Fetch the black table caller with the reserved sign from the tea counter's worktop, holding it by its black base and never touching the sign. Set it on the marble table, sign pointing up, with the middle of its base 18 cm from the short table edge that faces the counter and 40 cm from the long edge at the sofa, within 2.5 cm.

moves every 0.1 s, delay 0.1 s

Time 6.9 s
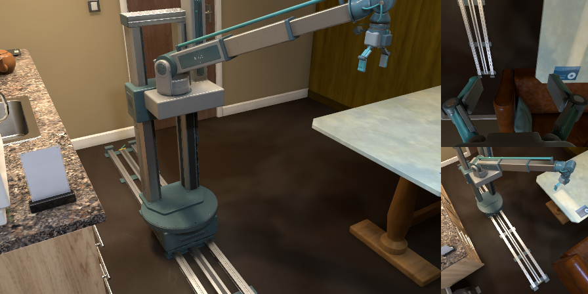C527 R635599591500600500587500550096e614551602

hold
R497501498
R492502496499499500500
R481504491497498501500
R468506486495496501500
R455509481494495502500
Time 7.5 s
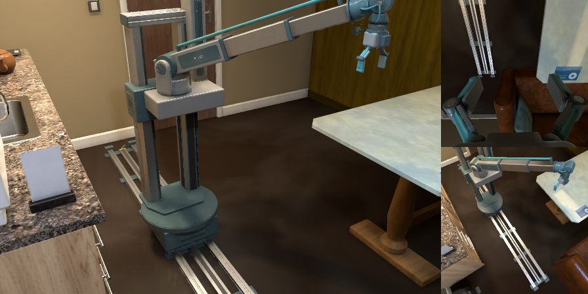C527 R632600590500600499586501551096e612551602

R445511477492493503500
R440513474492493504500
R437513472491492504500
R437513472491492505500
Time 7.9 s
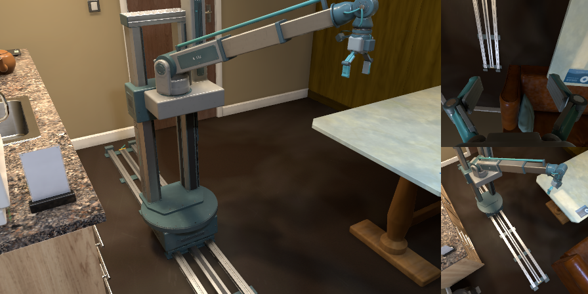C527 R616603582498600491582507556096e597555600

R436513472491492506500
R436513473492492507500
R436513473492492508500
R436513473493491508500
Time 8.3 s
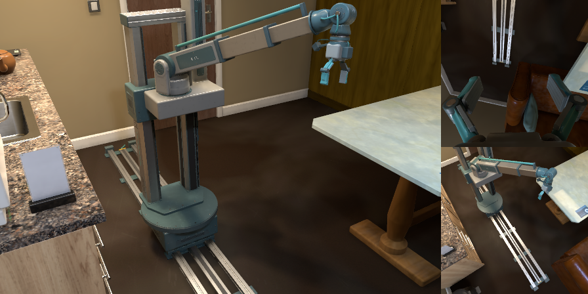C527 R595608573493598481576518562096e580560598

R436513473493491509500
R436513472494491510500
R436514473494491510500
R436514473494492511500
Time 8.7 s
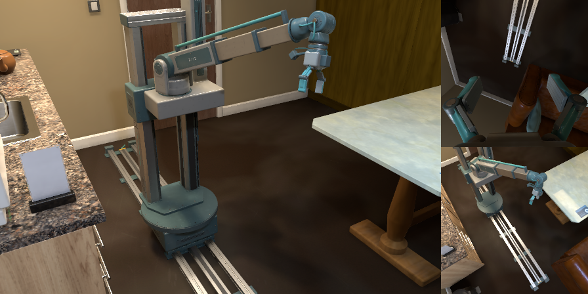C527 R573612564486595472567530568096e563566595

R436513473494492511500
R436512473495491512500
R436512473496491513500
R436513473497491514500
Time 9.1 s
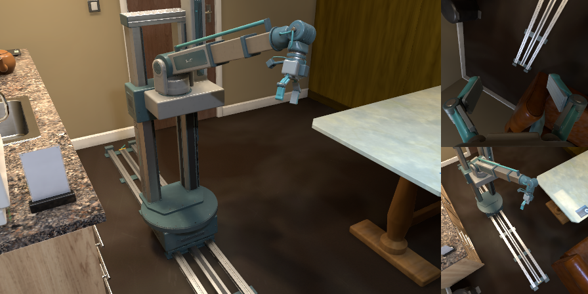C527 R552617555478591464556542572096e548573592

R436513473497491514500
R436513473498491514500
R436513473498492514500
R436513473499492515500
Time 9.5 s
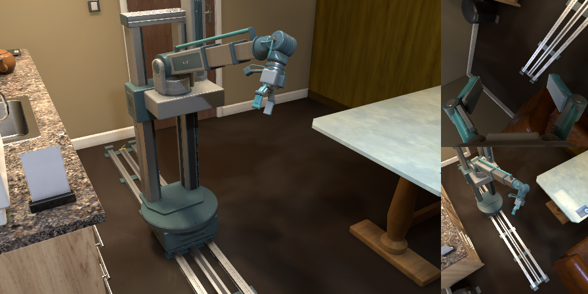C527 R530621545468585459540552576096e533580588

R436513473500492516500
R436512473500491516500
R436512473501491516500
R436512474502492516500
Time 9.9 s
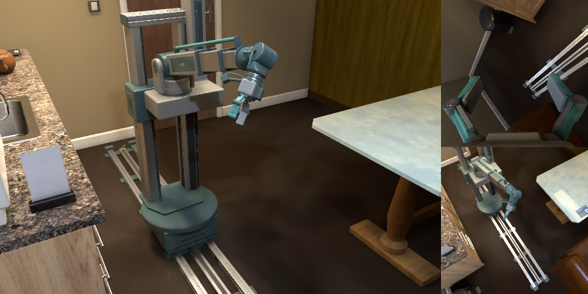C527 R509625536458579455523557579096e519587582

R436513473503492517500
R436512473503492517500
R436512473504492518500
R437512473505492518500
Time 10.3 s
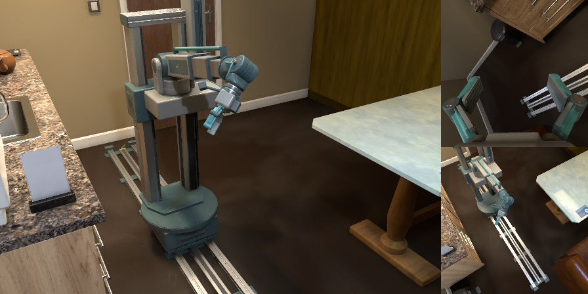C527 R488630527449571452504558582096e506594576

R437512473506493518500
R437512472506493518500
R437512472507493518500
R437512472508493518500
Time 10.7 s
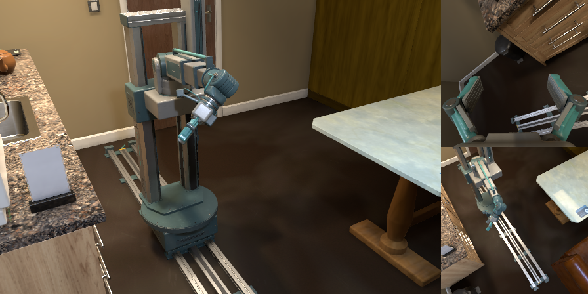C527 R466634518439563452486551585096e492601569

R437512472509493518500
R437512472509493518500
R437511472510494519500
R437511472511494519500
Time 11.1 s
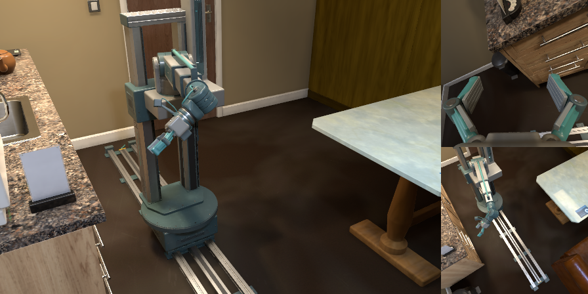C527 R445638508431554452469538587096e478609560

R438511472512494518500
R442511474512495517500
R448509476511495515500
R456508480509496513500
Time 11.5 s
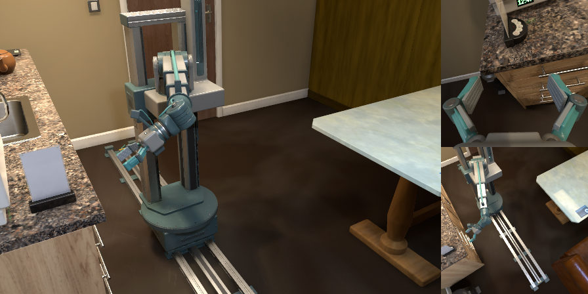C527 R424641499424545454457518588096e464617550

R464506483508497511500
R473504488506498508500
R482503491504499506500
R490502495
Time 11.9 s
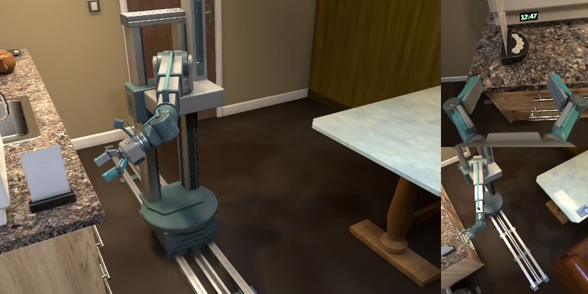C527 R411644493420539455452503588096e455622544

R495501498
hold
hold
hold
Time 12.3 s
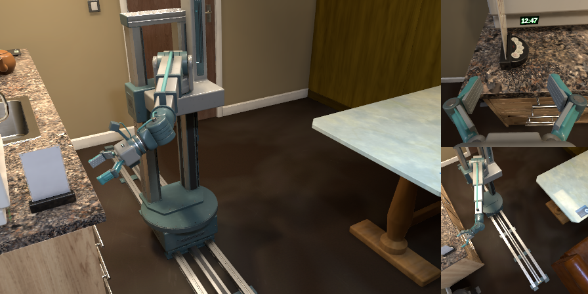C527 R408644492419537455452500588096e453623542

R497503498
R493506496501500500500
R484511492
R476515488
R468518483
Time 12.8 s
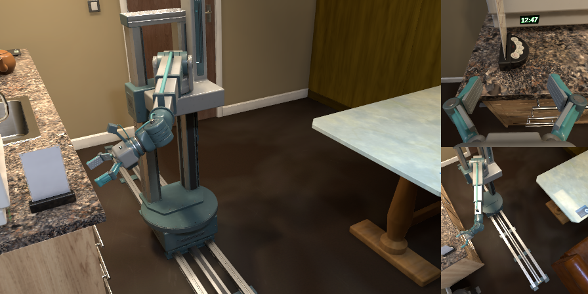C527 R406646490419538455452500588096e451624541

R462518480
R461516479
R464512481
R470508484
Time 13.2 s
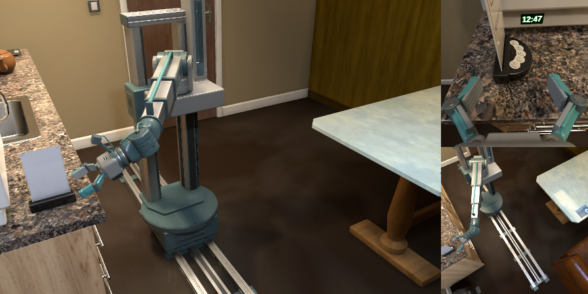C527 R395652484419538456452500588096e441629535

R476505487
R483503490
R489502493
R494501497
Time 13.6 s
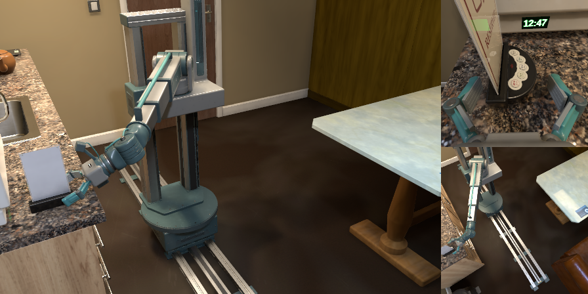C527 R386654479419538455452500588096e434631530

R497500499
hold
hold
R500500500500500500467
hold
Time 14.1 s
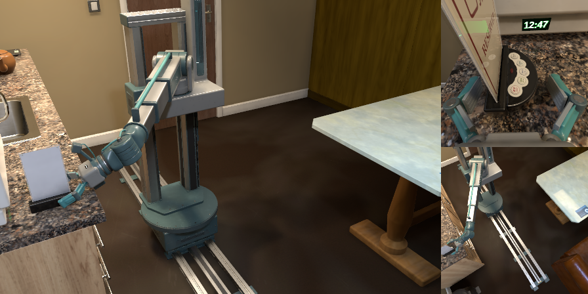C527 R384654479419538455452500588096e432631529

hold
hold
hold
hold
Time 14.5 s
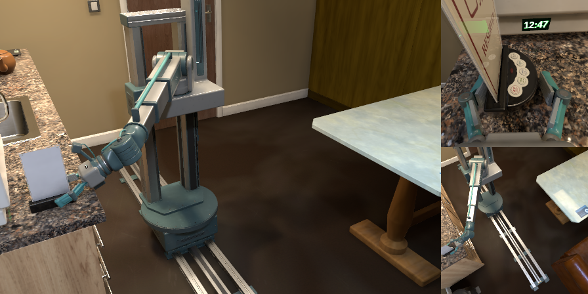C527 R384654479419538455452500588071e432631529

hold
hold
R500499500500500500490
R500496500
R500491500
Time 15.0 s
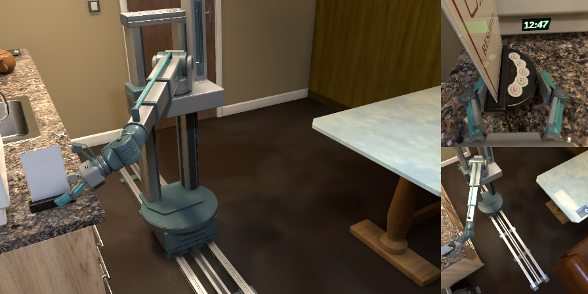C527 R384654479419538455452500588071e432631529

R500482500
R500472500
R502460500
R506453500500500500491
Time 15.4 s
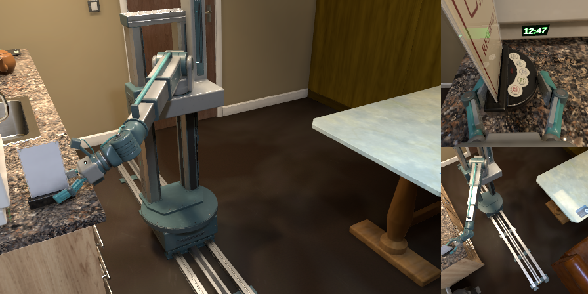C527 R384649478419538455452500588072e432627529

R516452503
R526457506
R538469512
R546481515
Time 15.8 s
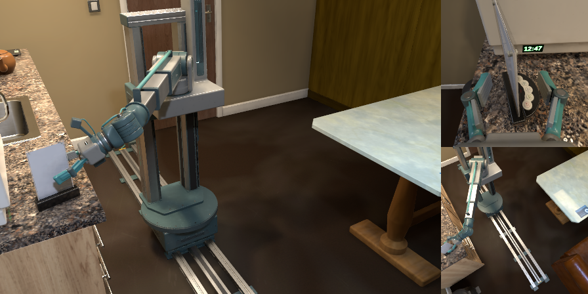C527 R388634479419538455452500588068e436613530

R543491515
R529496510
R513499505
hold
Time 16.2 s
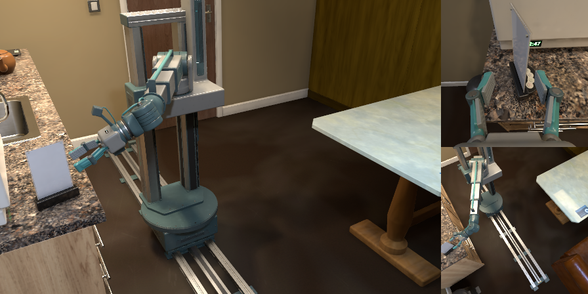C527 R402629484419538455452500587063e447609534

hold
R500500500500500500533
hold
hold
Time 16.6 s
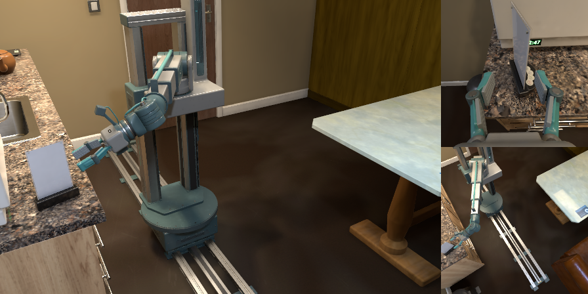C527 R403629484419538455452500588063e448609535

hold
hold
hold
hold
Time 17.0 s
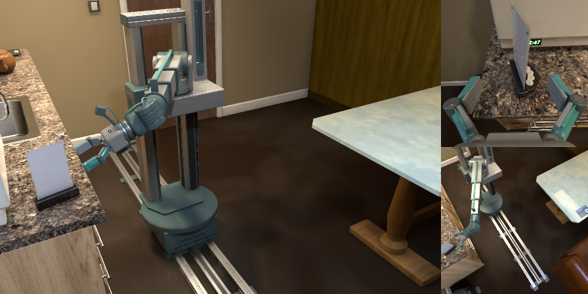C527 R403629484419538455452500588096e448609535

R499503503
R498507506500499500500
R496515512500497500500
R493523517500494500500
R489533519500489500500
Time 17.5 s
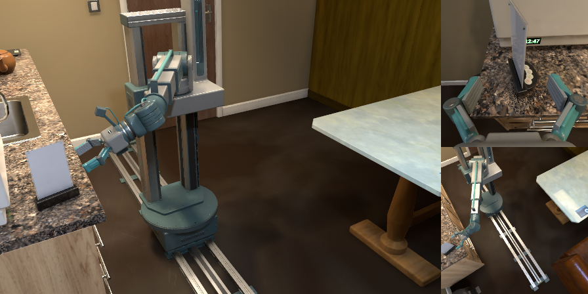C527 R402631486419538454451500587096e448611537

R485540517500484500500
R480542509500484500500
R475541500500488500500
R473534490500493500500
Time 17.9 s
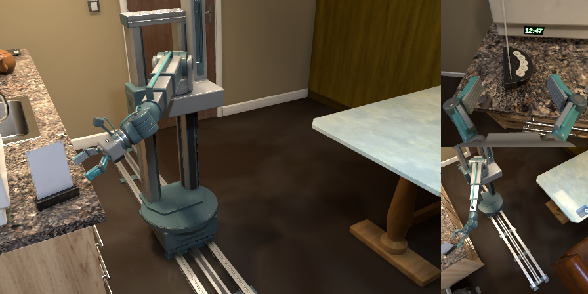C527 R398643491427538443438500579096e440622549

R472525484
R475516483
R479509484
R485505488
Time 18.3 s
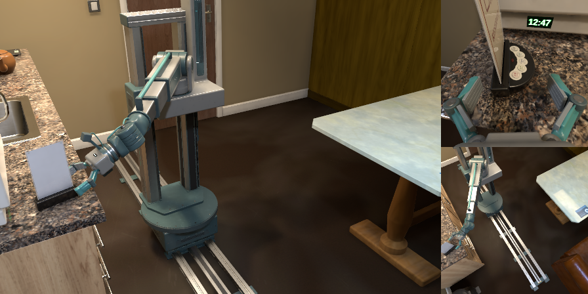C527 R389652487430537439434500575096e431630547

R489502491
hold
hold
hold
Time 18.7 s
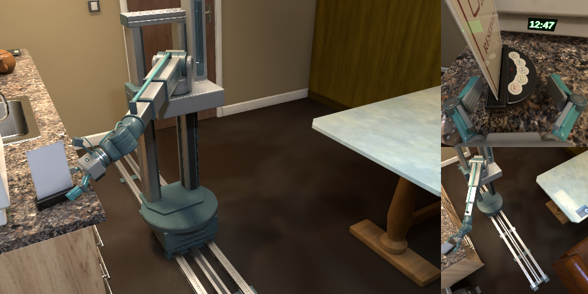C527 R384654484430538439434500575096e427631543

hold
R500500500500500500467
hold
hold
hold
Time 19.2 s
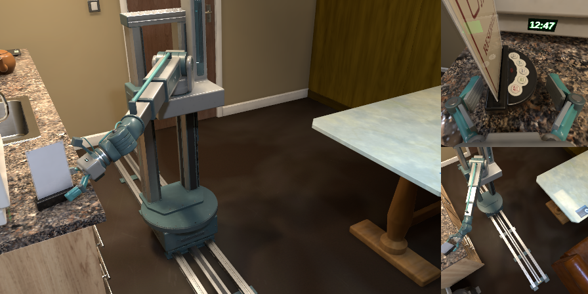C527 R384654484430538439434500575090e427631543

hold
hold
hold
hold
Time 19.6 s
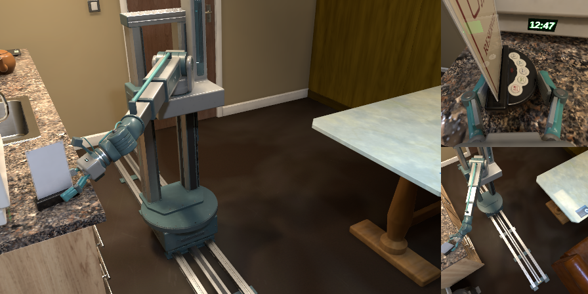C527 R384654484431538439434500575070e427631543

R500499500500500500490
R500495500
R500488500
R500478500
R501467500
R503456500
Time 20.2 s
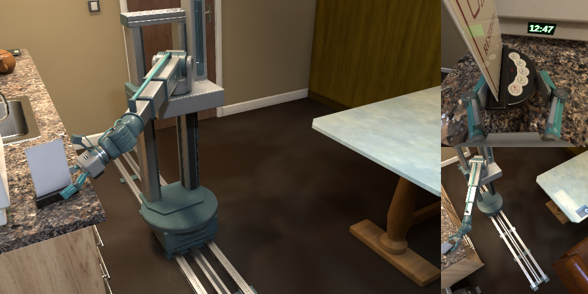C527 R384651484431538439434500575070e427628543

R509451503
R518452509
R529460516
R538473523
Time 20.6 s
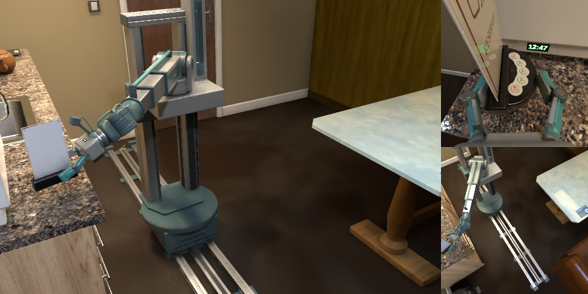C527 R387636484431538439434500575070e429615544

R541485526
R540493525
R533497521
R523499516
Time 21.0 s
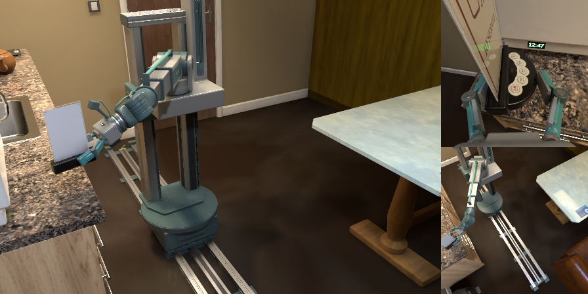C527 R400629492431538439434500575070e440610552

R515500510
hold
hold
hold
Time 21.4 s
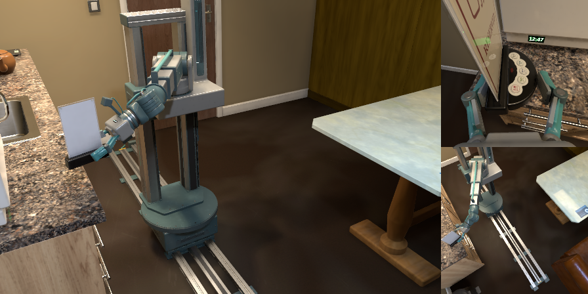C527 R406629496431538439434500575070e445609556

hold
R505500503499499500500
R512500507
R525500513499498500500
R537500519500497500500
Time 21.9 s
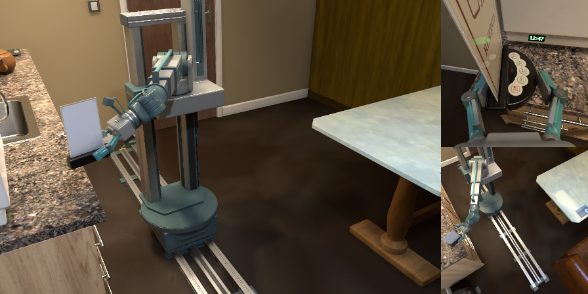C527 R407629497431537438433500574070e446610558

R548500526500496500500
R556500530500495500500
R561501532500495500500
R562501533500494500500
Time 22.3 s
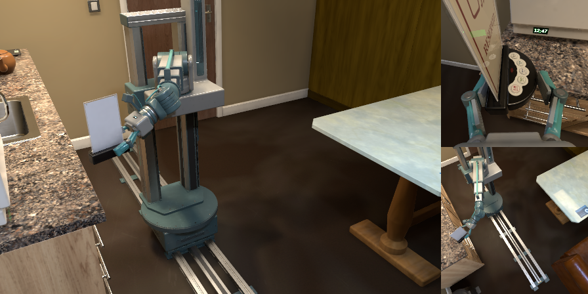C527 R422629505434537435430500572070e457610567

R563502533500494500500
R562502533500493500500
R563503533500493500500
R563503533500493500500
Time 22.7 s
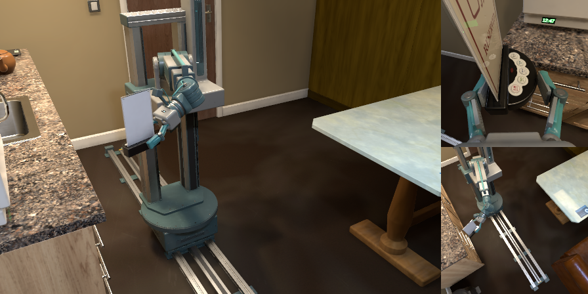C527 R443629516438537431425500567070e472611580

R563503533500493500500
R563504533500493500500
R563504533500492500500
R563504533500492500500
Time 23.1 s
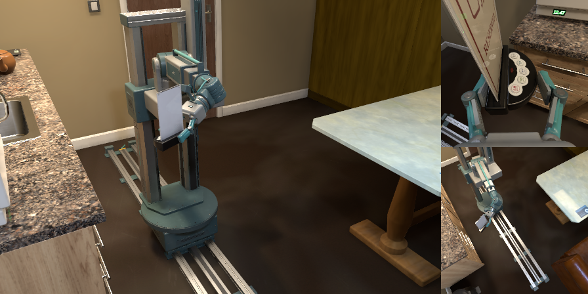C527 R464631527444537426420500560070e487612592

R563504533500492499500
R563505532500492499500
R563505532500492500500
R563505532500491500500
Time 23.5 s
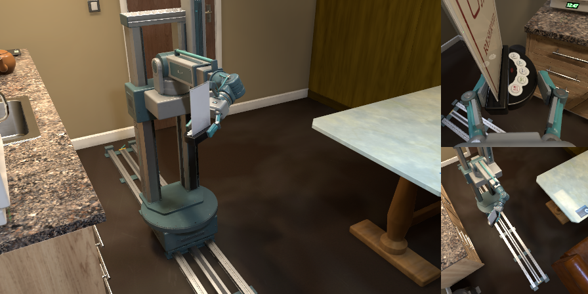C527 R485632538451537421415500553070e500613604

R563506533500491500500
R563506533500491500500
R563507533500491500500
R563507532500491500500
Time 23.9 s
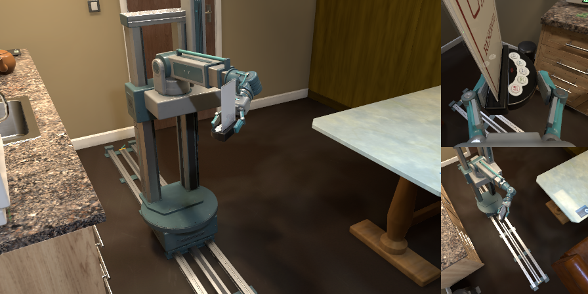C527 R506634549459537417410500544070e513615616

R563507532500491500500
R563507532500491499500
R564507533500491499500
R564508533500491500500
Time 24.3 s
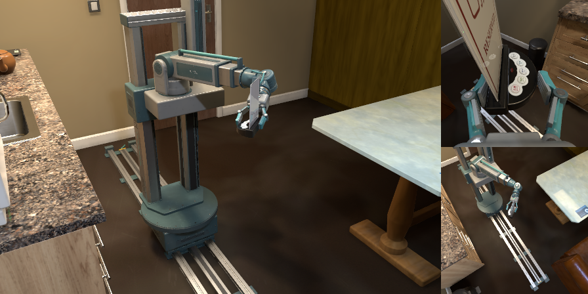C527 R527637560467537413406500535070e527617626

R564509533500491500500
R563509533500490500500
R563509532500490500500
R563509532500490500500
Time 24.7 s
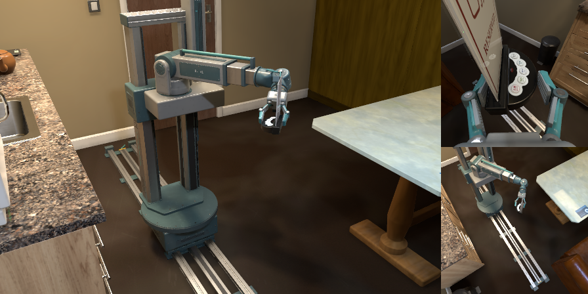C527 R548640572477537410403500525070e540619636

R563510532500490500500
R563510533500490500500
R563511533500491499500
R563512533500491499500
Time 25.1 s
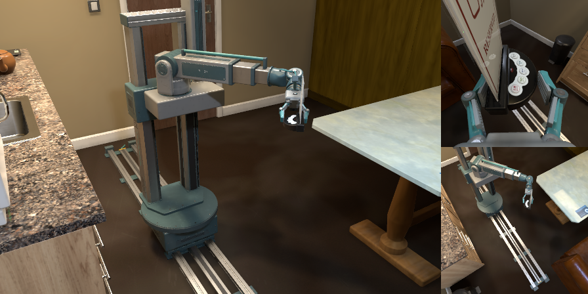C527 R569643582487537408401500514070e554622645

R563512533500490500500
R562512533500490500500
R562512533500490500500
R562513533501490500500
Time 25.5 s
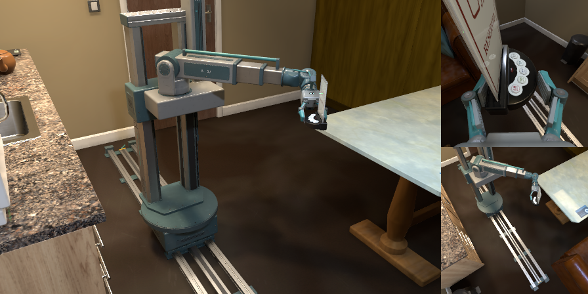C527 R590647594497537407400500503070e568625654

R562514533501490500500
R562515532500490500500
R562515533500490500500
R562516533500490499500
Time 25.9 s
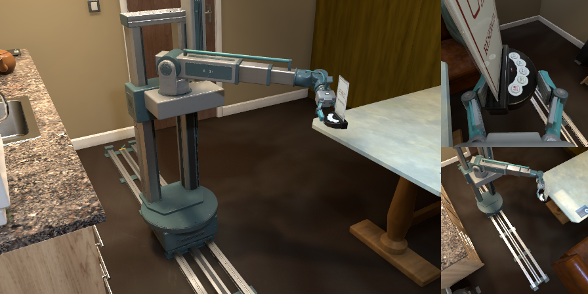C527 R611652605507537407400500492070e583629663

R562517533500490499500
R562518533500490500500
R561519532500490500500
R561519532500491500500
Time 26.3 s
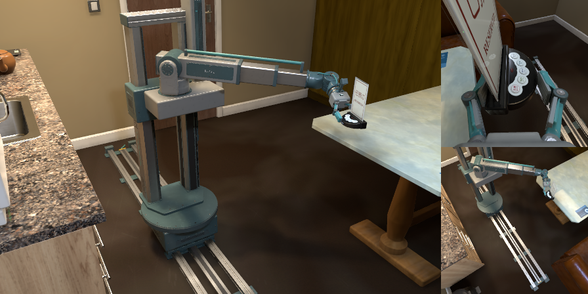C527 R632657616518537409402500481070e597634671

R560521532500491500500
R560522532500491500500
R559524532500491500500
R559525532500491500500
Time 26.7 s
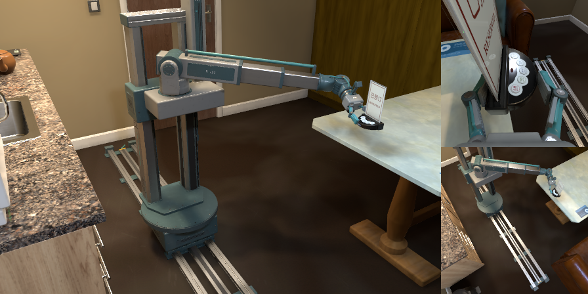C527 R652664626527537411404499471070e612640679

R558527531500491500500
R557529531500491500500
R554531529500492499500
R550531527500493499500
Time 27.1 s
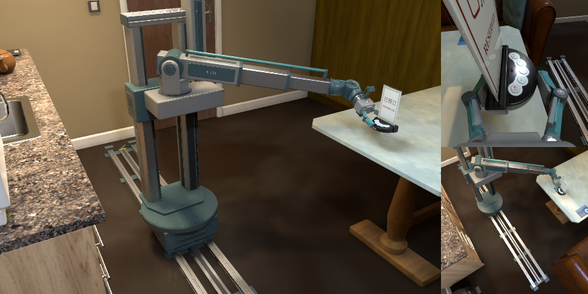C527 R672673637536537414408499461070e627649687

R543530523500494500500
R536528519500495500500
R529524516501495500500
R522520513
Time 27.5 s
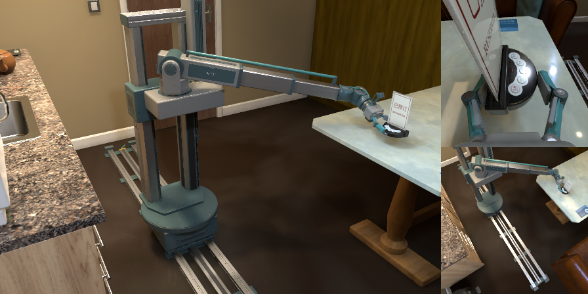C527 R687683645542537417411499455070e639658692

R515515509500497500500
R510510505
hold
R502502501
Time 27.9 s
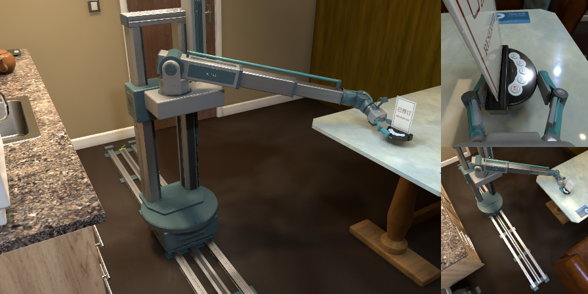C527 R693689648545537419413499452070e643663695

hold
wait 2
R500500500
R500503500
R500505499
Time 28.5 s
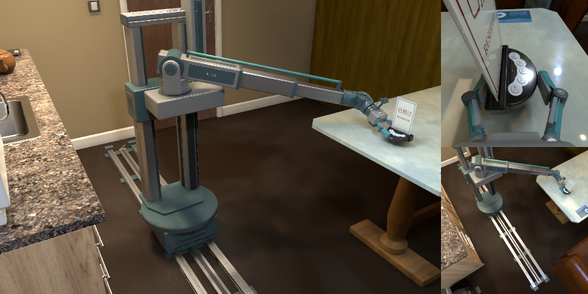C527 R694690649545537419413499451070e644664695

R500506499500500499500
R500507499
R500507500
R500507500
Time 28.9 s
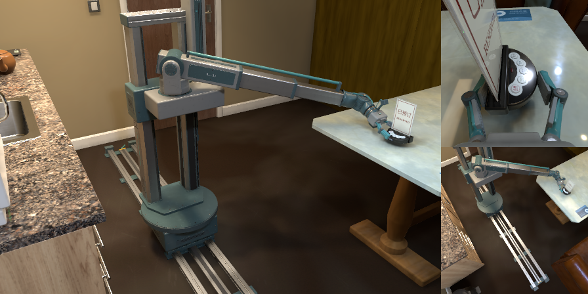C527 R694692648545537419413500451070e644666695

R501507500
R500506500
R500505500
R500504500
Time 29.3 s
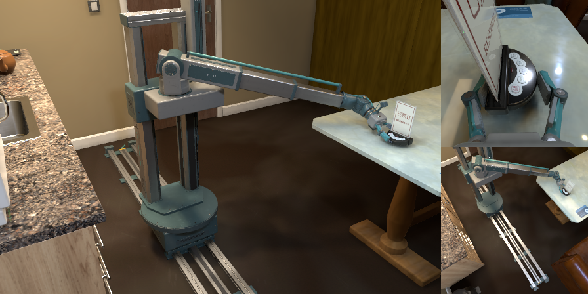C527 R694695648545537419413500451070e644668695

R500504500
R500504500
R500504500
R500504500
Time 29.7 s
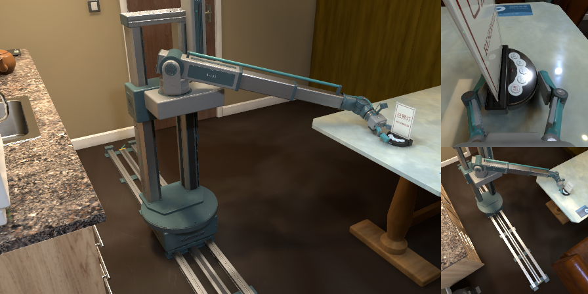C527 R694696648545537419413500451070e644669695

R500500500
hold
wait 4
R500500500500500500526
hold
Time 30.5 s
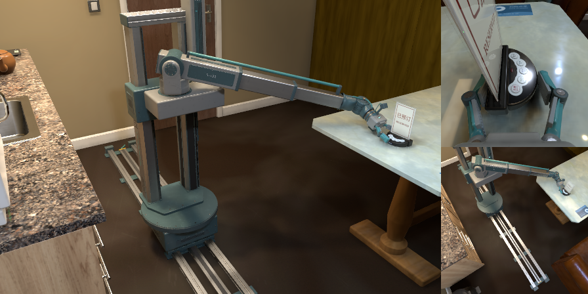C527 R694696648545537419413500451070e644669695

hold
hold
hold
hold
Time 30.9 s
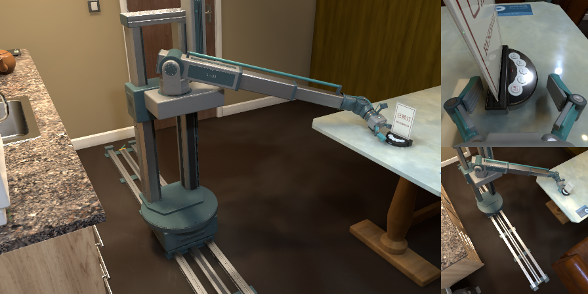C527 R694696648545537419413500451096e644669695

R500499501
R498498504
R495496509
R490492517
R485487525
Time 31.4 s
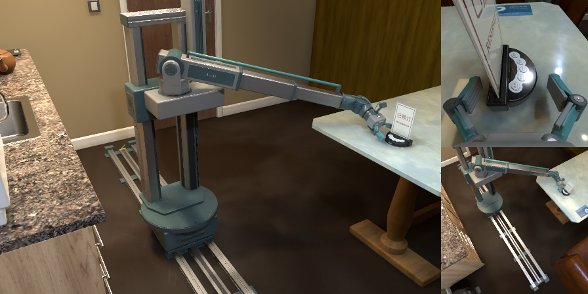C527 R693695650545537419413500451096e643669696

R481480534
R478475539
R477470541
R478468539
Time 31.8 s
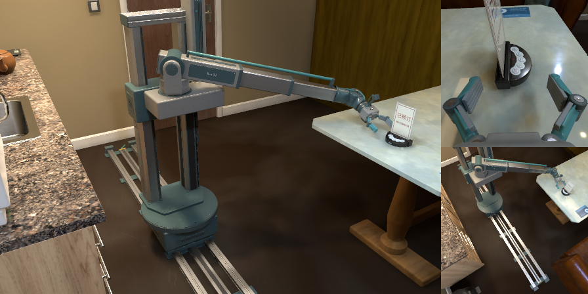C527 R687689661545537419413500451096e638664704

R481469534
R485473527
R489480519
R494486512
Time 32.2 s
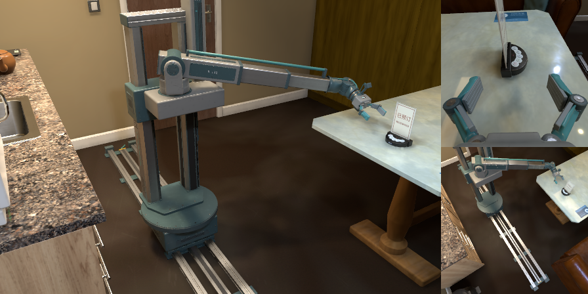C527 R681679672545537419413500451096e631654715

R497492507
R499497503
hold
hold
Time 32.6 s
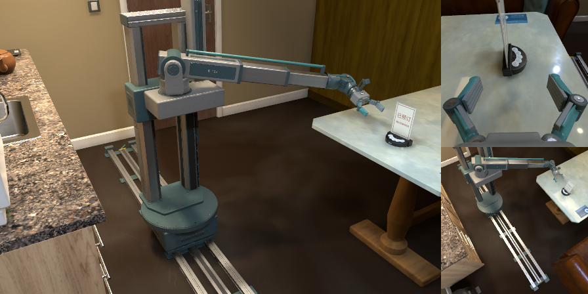C527 R680676674545537419413500451096e629651718

hold
hold
hold
hold
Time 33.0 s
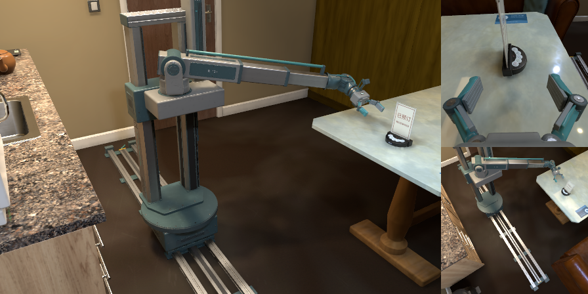C527 R680676674545537419413500451096e629651718

hold
hold
hold
hold
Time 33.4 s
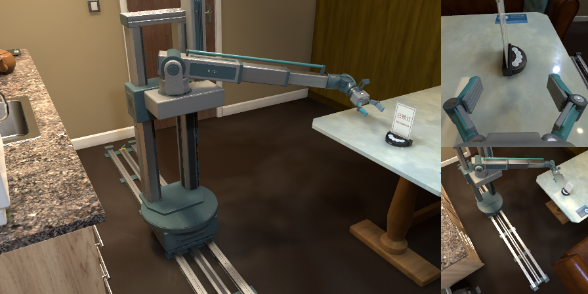C527 R680676674545537419413500451096e629651718

done
